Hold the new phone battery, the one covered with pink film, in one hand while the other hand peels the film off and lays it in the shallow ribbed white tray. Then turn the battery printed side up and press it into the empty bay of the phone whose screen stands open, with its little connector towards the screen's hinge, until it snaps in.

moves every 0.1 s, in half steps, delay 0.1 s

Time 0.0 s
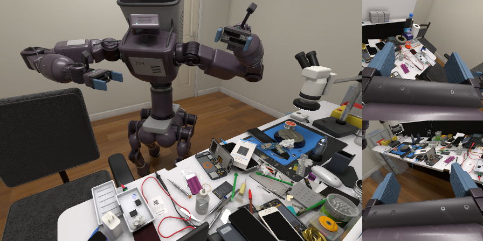C531 R430559428594507466466503406094e311549485 L542518414462507408409478536094e605569507

hold
R503502493499500502500 L501514485505498507500
R508506484497502505496 L499534462513496515500
R512510470496502509500 L497556437521496526500
R516512463496502513496 L497572419526494533500
R519514456495502515500 L499580411531492537500
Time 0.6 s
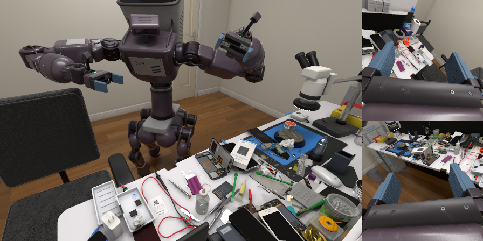C531 R432561422593512465464499407086e314545479 L542529402463514408414458528094e605568502

R522516450494504517496 L498584408532492540496e492510443
R521518448493504519500 L496586407533490538500
R522516446491504518497 L493586408532490535495
R522516446491504518500 L485588415534490527500
R522518446493504519497 L475594423537492516494e488478428
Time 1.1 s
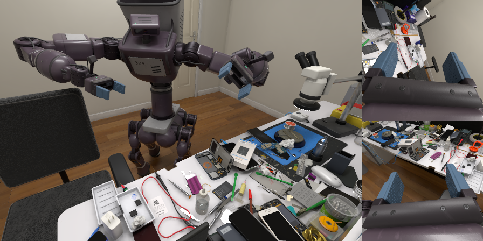C531 R438565408589524460463487408079e323534466 L539552378464529411431428504085e603568485

R521516448493504519500 L461594437538494500500
R519516451494504517500 L452590452537494489500
R516512457495504515497 L449580467534496481493e481434420
R513512464496504513500 L454568480528498474500e477442427
R513510468495502511500 L459558489525500472500e476462435
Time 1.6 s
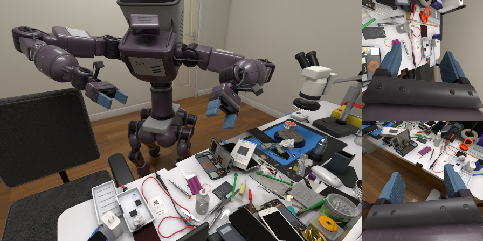C531 R443569396583534456462476410073e335523457 L528574366473558423424438480072e598555465

R512508470495502511500 L461550494523502471500e469504436
R513510468497502512495 L456556494526502468492e454558429
R516510463496504513500 L450570494529502463500e433596419
R516512461494504513496 L446576492531504459494e420592417
R515512460494502513500 L456586490531504459500e422564427
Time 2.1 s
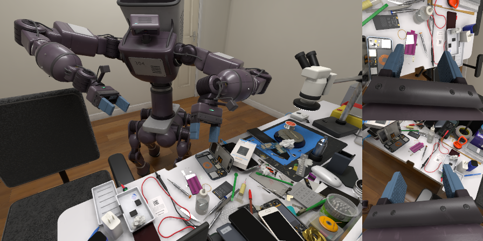C531 R447572387578541453463468412064e345517451 L515591364495580441409472470058e584569446

R514510462494502513500 L471592486528504460500
R512508470497502512500 L489586486521502470500
R510508478498502508500 L500568487514500480500
R506504487498502504500 L503538493507500490500
R502500496499502502497 L501512498502500496497
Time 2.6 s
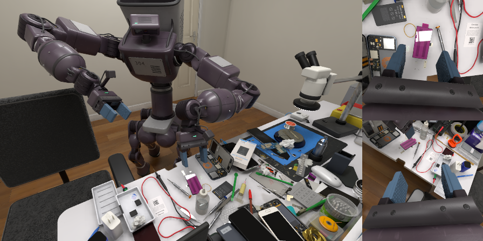C531 R450574379574545450465463414064e353513447 L512610361514588455405500470058e572577436

R500498500499500502497 L502500501500500500497
R500500500500500500497 L502500501500500500497
L500502500
L498502499500500500497
L500498500
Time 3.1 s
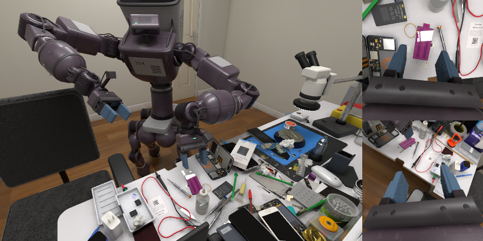C531 R450574379574546450465463414061e353513447 L512611361515588455405500469055e572577436

hold
hold
hold
hold
L501524494
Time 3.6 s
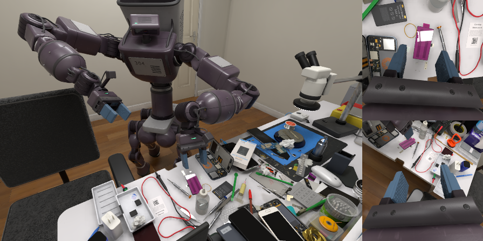C531 R450574379574546450465463414061e353513447 L512610361515588455405500469055e572577436

L500548487
L500568482502502501500
L501564480499502502500
L503552484
L502536487
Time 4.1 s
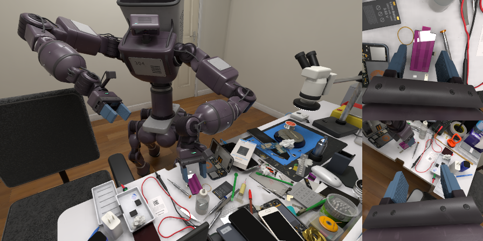C531 R450574379574546450465463414061e353513447 L512624357514588455405500470055e570582437

R500500500 L502520492
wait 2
L500502500500500500460
L500502500500500500460
L500502500500500500460
hold
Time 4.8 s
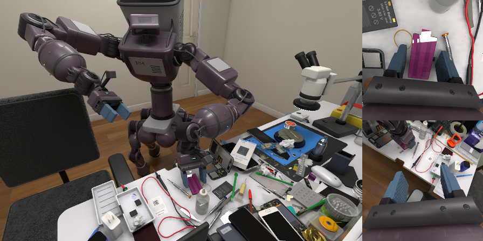C531 R450574379574546450465463414061e353513447 L512627356514588455405500470054e569584437

L500502500500500500460
L499502497500500500460
L499502497499500502490
R500500500 L500502500499500502490
L500502500500500500490
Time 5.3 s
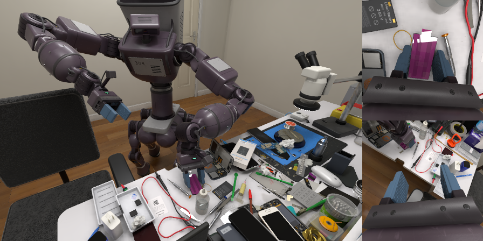C531 R450574379574546450465463414061e353513447 L512627355514588455405500470041e568584437

hold
hold
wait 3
L500470500
L499436502
L496402500501500503500
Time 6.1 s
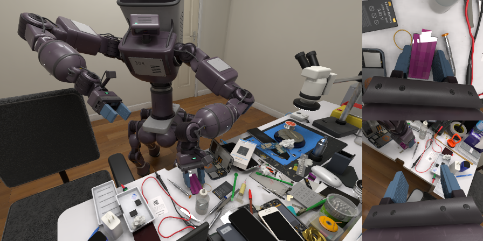C531 R450574379574546450465463414061e353513447 L512626356514588455405500470041e569583436

L489394504504496506500
L465400512507486517500
L438412519512474530500e465500472
L414430527518466542500
L401446530520460547500
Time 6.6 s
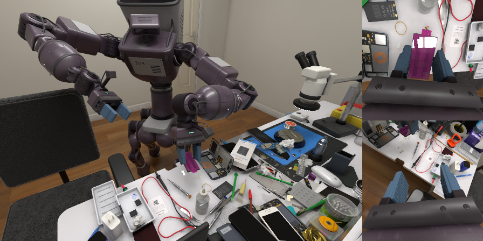C531 R450574379574546450465463414061e353513447 L503598359504592462411487457041e564577430

L396456532520458550500
L395456529520458550500
L398456528520458550500e442524479
L402458528520460547500e453514482
L420464524517468539500e461514488
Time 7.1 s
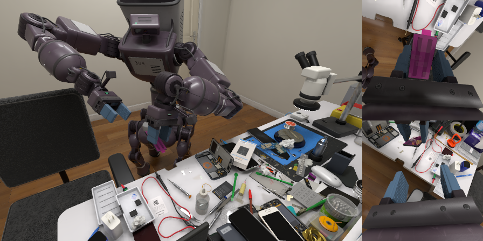C531 R450574379574546450465463414061e353513447 L476586367473593476446465424041e548584424

L440474518512476530500
L467486509506486516500
hold
L500500500
hold
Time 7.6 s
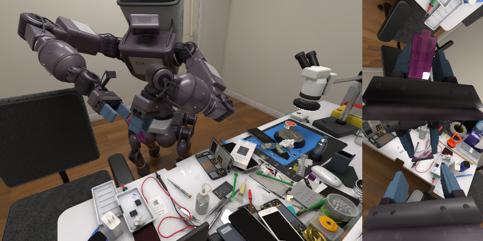C531 R450574379574546450465463414061e353513447 L465581370461589477465462414041e544586423

hold
L500500500
R509504495498500499500
R523510484
R531514477496500498497
R534516476
R530516479
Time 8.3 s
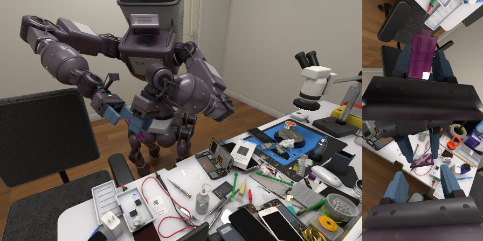C531 R455576376574544449465461415061e358517443 L465581370461589477465462414041e544586423

R529514481500498500495
R519512487
R507508495
hold
hold
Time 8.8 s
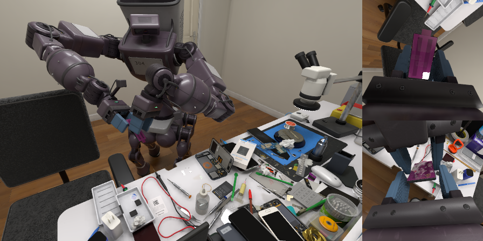C531 R460579372574544450465461415056e362520441 L465581370461589477465462414041e544586423

R500500500500502500460
R500500500500502500460
R502500501500500500460
R502498501498500499490
R502500501498500499490
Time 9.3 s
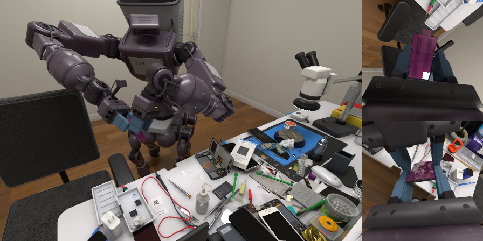C531 R460579372574544449465461415042e363520441 L465581370461589477464462414041e544586423

R500500500500500500490
hold
hold
hold
hold
hold
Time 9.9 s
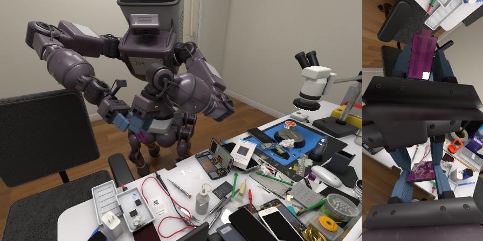C531 R460579372574544449465461415042e362520441 L465581370461589477464462414041e544586423

L500500500502500501513
hold
hold
hold
hold
R500500500
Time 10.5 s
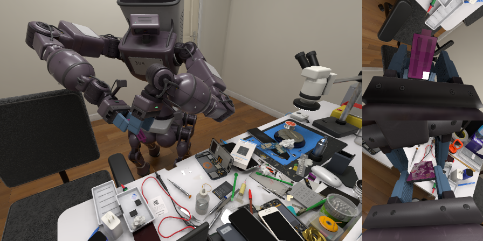C531 R460579372574544449465461415042e362520441 L465581370460589478465463414054e544586423

L508488502499498502495
L523466507503498504500
R500500500506502496500 L540472504510494511482
R500498500517510488500 L550506488519486525500
R500502500533520478500 L553538477527482531480
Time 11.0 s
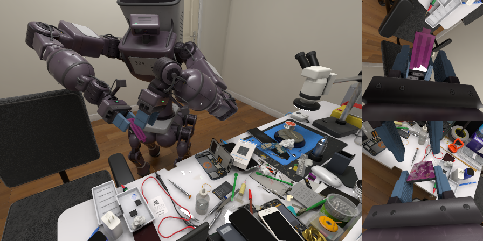C531 R460578373574544449462465414042e362520441 L471576371455587480470465411039e547585423

R501502498546526469500 L547542476526484530500
R500498500557534461500 L532528484516490521500
R499496502566540454500
R500498500573542451500 L503502499502498501500
R500502500575544450500
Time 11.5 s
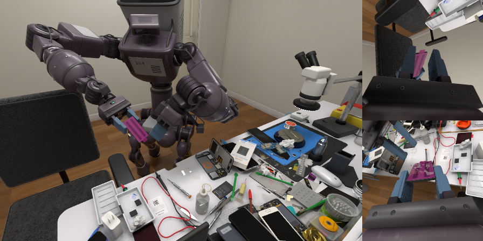C531 R460579372575543449435533432042e361522441 L479583367441580488485475404026e551592430

R500500500569542453500
R500500500561536461500 L500500500
R500500500549528468500
R502500501536522475500
R500500500523514484500
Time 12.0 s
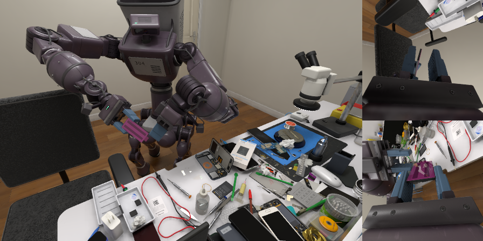C531 R460579372574544449440577478042e360524441 L479584366442580489485476404026e551592430

hold
hold
hold
hold
L487518498499500502491
L475534497499500502488
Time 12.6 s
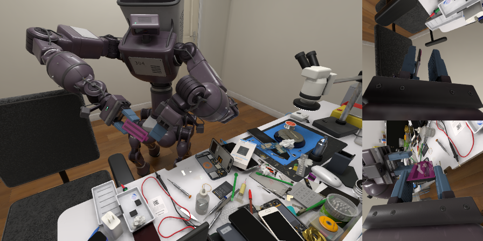C531 R460579372574544449443581486042e360524441 L479584366442580488485475404026e551593430

L471540495
L477530493
L486516498
hold
L500502500
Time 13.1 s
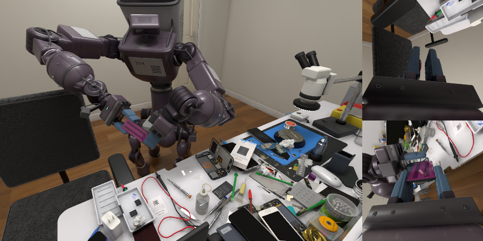C531 R460579372574544449443581486042e360524441 L473591365441580488485475404014e548596431

L500502500500500500486
hold
hold
hold
hold
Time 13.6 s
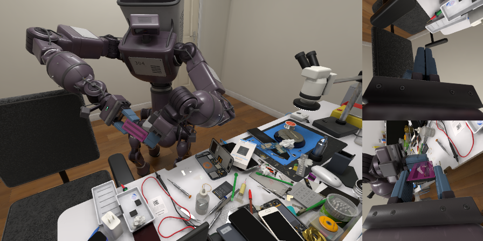C531 R460579372574544449443581486042e360524441 L473591365441580488485475404000e548596431

hold
L499498497492512498500
L499496493484524497500
L496494489478532496500
L494494488474536494500
L491492487474538494500
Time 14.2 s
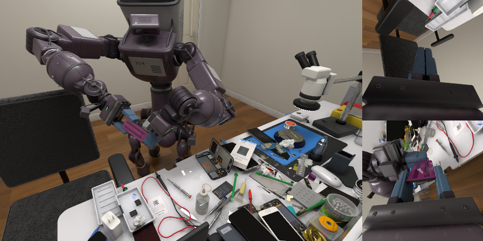C531 R460579372574544449443581486042e360525441 L473591363441580489464462415000e548594429

L489490486473536496500
L485486484473536496500
L482482482471538495500
L476480480471538495500
L476478482473536496500
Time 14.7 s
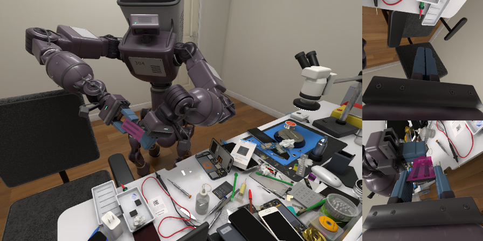C531 R459578373574543449443581486042e359525441 L469588359442581489437446444000e545589425

L471476482475534497500
L469474481477532498500
L468474478478530496500
L468472474479526497500
L466470468484522497500
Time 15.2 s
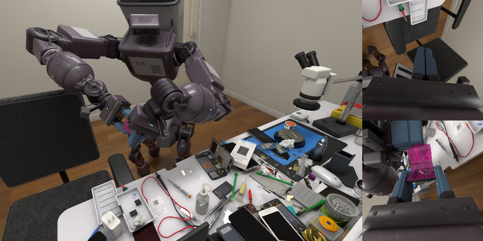C531 R460579372574544449443581486042e360525441 L461581353442580489423441477000e538582418

L466470464487518498500
L469470458494508499500
L475476459500498500500
L486484473502496501500
hold
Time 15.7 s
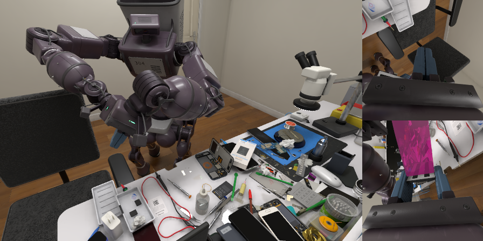C531 R460579372574544449443581486042e360524441 L454574344442580489421441485000e529575413

hold
R500500500 L500500500
R496498503 L499504497500498500500
R481488513 L496524489497488501500
R465478523 L492552480496476500500
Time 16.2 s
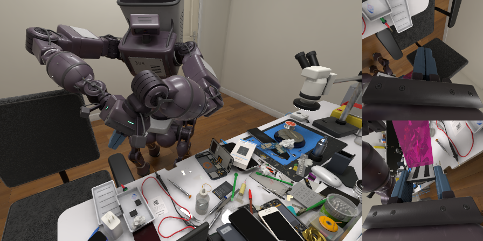C531 R458578374574544449443581486042e358524442 L454576342442580486422440483000e528575413

R456474528 L489578472494462499500
R460478527 L488592465491454500500
R476486517 L489600463493454501500
L488596465493456501500
L491590467493462501500
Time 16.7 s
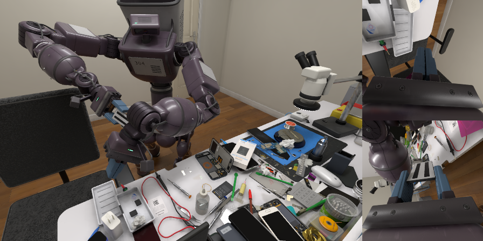C531 R450573379574544449443581486042e350519447 L451597335450578463432438461000e526584417

L491584473493470501500
L493574479496478500500e473532516
L495566487498486499500
L497554492
L499542497498498499513
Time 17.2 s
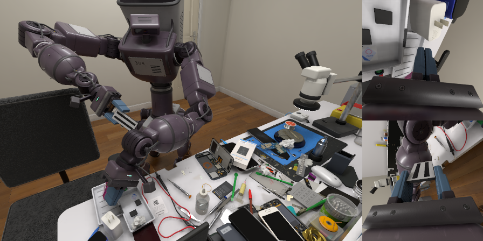C531 R450573379574544449443581486042e350519447 L449618329459577451441436450000e519594421

L500524500
hold
hold
hold
hold
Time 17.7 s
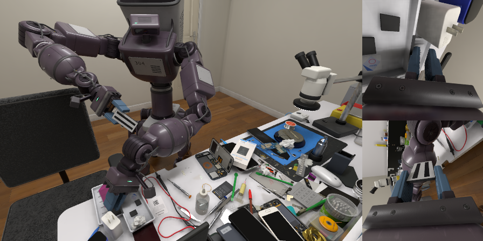C531 R450573379574544449443581486042e350519447 L449621329459576450441436450013e519595422

hold
hold
hold
hold
L505470504
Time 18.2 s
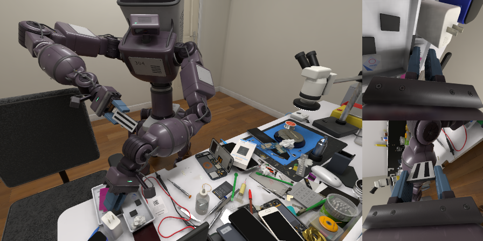C531 R450573379574544449443581486042e350519447 L449621329459576450441436450013e519595422

R500500500502502496500 L511438510500500500508
R503500499511508492500 L523414518504498502500
R506504496523514484500 L535412528508494502520
R511506492535520477500 L558412537514490502500
R513508491546526469500e504524491 L575418547521488503513
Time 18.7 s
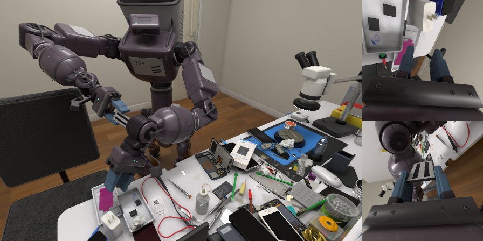C531 R452574378574544449452588505042e351521446 L457601335460579452444438444033e529590420

R515508492552530465500e504532491 L584418551524486505500
R514510489553532463500e504534491 L584420556527484504507
R516506490553532463500e506532492 L571424565527484504500
R515508492553532463500e506538492 L549434577527484504505
R514510489555532464500e503542493 L517454586525486503500
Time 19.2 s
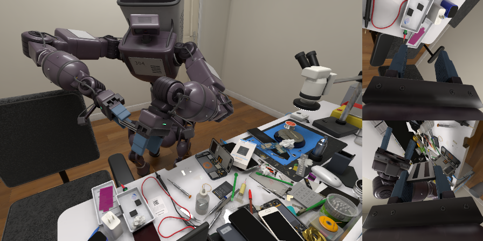C531 R456576375574543449491582557042e352530444 L476580351463586465456451425058e544585422

R514508489553532463500e503548493 L488474590521488501500e515500505
R514508489550530464500e503550495 L472488582517490502500e514494502
R513506491547528467500e504548495 L471492566514492502500e513486500
R512504494539522474500e505538498 L482498538e509488500
R507504495528516483500 L491502514
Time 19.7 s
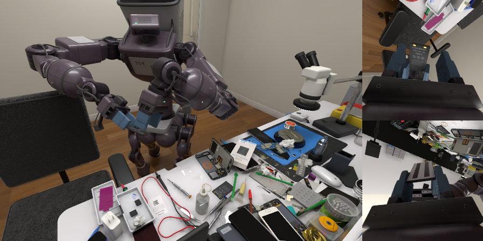C531 R459578373574543449528549583042e353540442 L471576369464589474464461416058e547584423

R504504497514508489500
L500500500
R500500500500500500500
hold
hold
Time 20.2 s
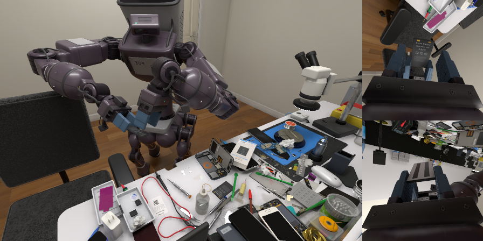C531 R460579372575543449535539585042e354544442 L471576370464590475464461415058e548583423

L492518494500500500497
L486534487500498500500
R500500500 L486538487
L489530490
L494516495
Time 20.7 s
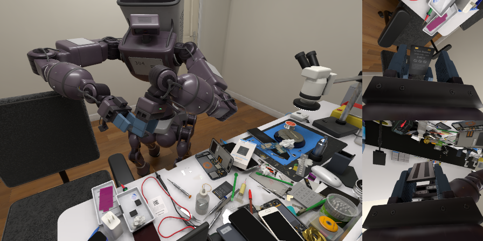C531 R460579372575544449535539585042e354544442 L468583368464590475464461415055e546586423

hold
L500502500
L500502500500500500460
L500500500500500500460
L500498500500500500460
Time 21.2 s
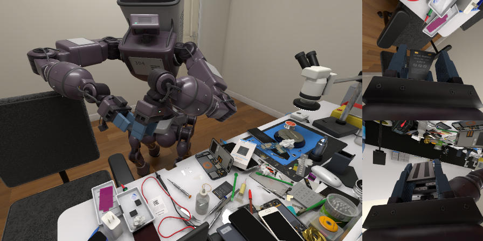C531 R460579372574544449535539585042e354544442 L468584367464590474464461415055e546586424

hold
L500500500500500500460
L500500500500500500460
L500500500500500500490
L500500500500500500490
L500500500500500500490
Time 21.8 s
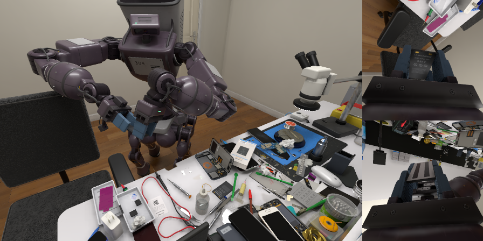C531 R460579372574543449535539585042e354544442 L468584367464590475464462415042e546586424

hold
hold
hold
hold
hold
R502500501500500500514
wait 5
R488494506 L514504494
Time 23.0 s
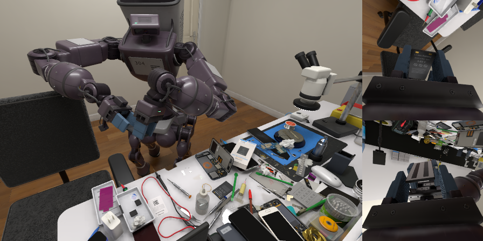C531 R460579372574543449535539585056e354544442 L468584367464590475464461415042e546586424

R472484517 L540510486501504498500
R457474528500500500503 L570520487502512492500
R450470536 L595532497503526484500
R450470536500500500504 L610542506507536477500
R454474531 L616544512509542473500
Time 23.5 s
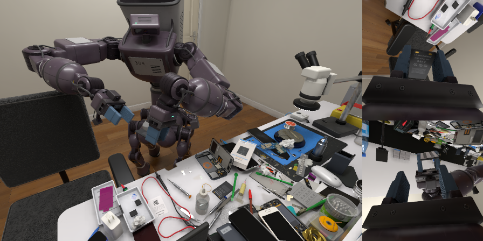C531 R450573379574543449535539585056e342540449 L485590365469593481450467420042e558583429

R467482522 L616544513507544472500
L615546515506542474500
L606552515508538475500
L591560515507534477500
L572564517505530480500
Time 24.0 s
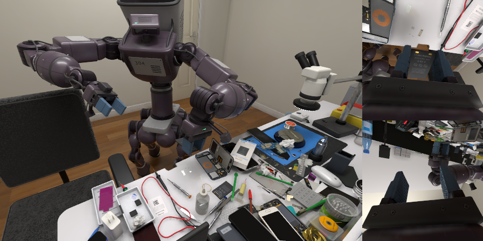C531 R445570383574544449535539585060e338538452 L514603369488599496418488444042e574577438

R500498500 L558566517502524486500
L547566514503518488500
L536560513503514490500
L524544509501510494500
hold
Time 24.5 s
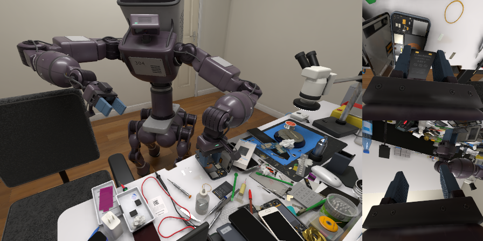C531 R445570382574544449535539585060e338538452 L528620373499600500408499460042e579578444

L502502501
hold
hold
L504518506501500498500
L506532512501498498500
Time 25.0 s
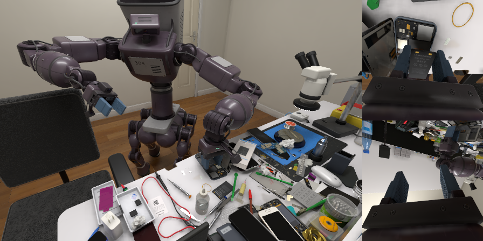C531 R445570383574544449535539585060e338537452 L529621373500600500408500461042e579578445

L506536510
L503524504500500500510
L499514502500500500507
L500504500
hold
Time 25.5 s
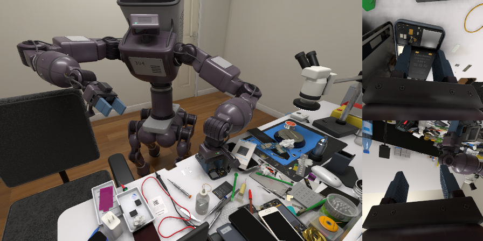C531 R445570383574544449535539585060e338537452 L529628375500600500408500460045e579581446

hold
hold
L495492511500500500488e502504505
L490486522500500500471
L488488525
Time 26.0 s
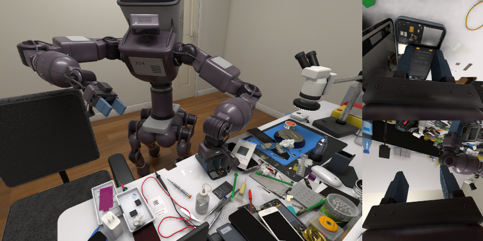C531 R445570383574544449535539585060e338537452 L528627377500600500408500460023e580581447

L491498524500500500490
L493510519
L495514511
L497514505
L499512502
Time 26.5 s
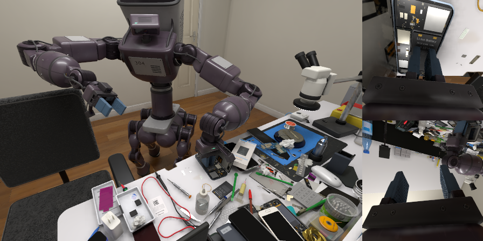C531 R445570383574544449535539585060e338537452 L527628381500600500408500460013e581581449

L500512500
L500516500
hold
hold
hold
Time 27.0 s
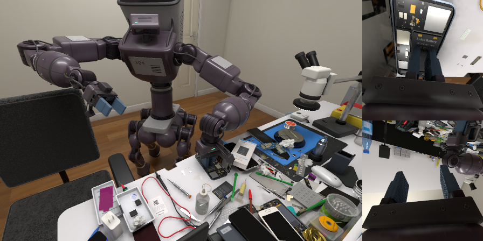C531 R445570383574544449535539585060e338538452 L527628381500600500408500460013e581582449

hold
L496488498500500500510
L490458497498500499524
L481422498490500497500
R498494504500500500500 L473406505481500493531
R499500502 L463406511469500485500
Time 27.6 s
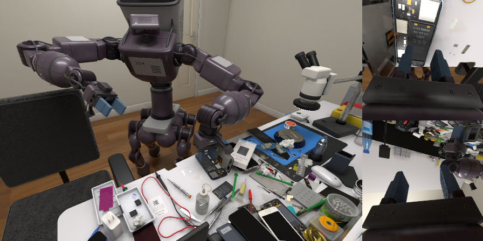C531 R445569383574543449535539585060e338537452 L523615382503600493408500460049e582576447

L457414515462500482511
L460424514464500483500
L470440512470500488500e494488486
L484468506483500494500
L495492502
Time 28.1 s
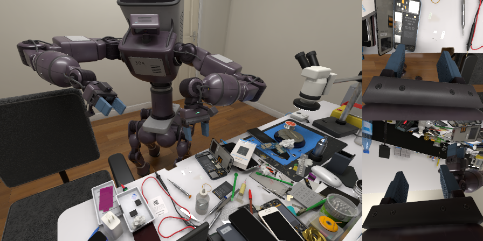C531 R445570383574544449535539585060e338537452 L515598385514593466408500460060e582571444

hold
hold
hold
hold
hold
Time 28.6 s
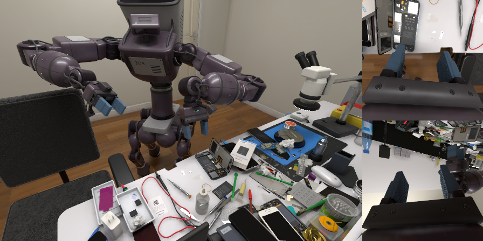C531 R445570383574544449535539585060e338537452 L514597385515593465408500460060e581571444

hold
hold
hold
hold
hold
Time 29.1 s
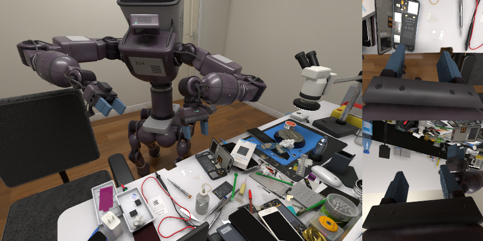C531 R445570383574544449535539585060e338537452 L514597385515593465408500460060e581571444

done
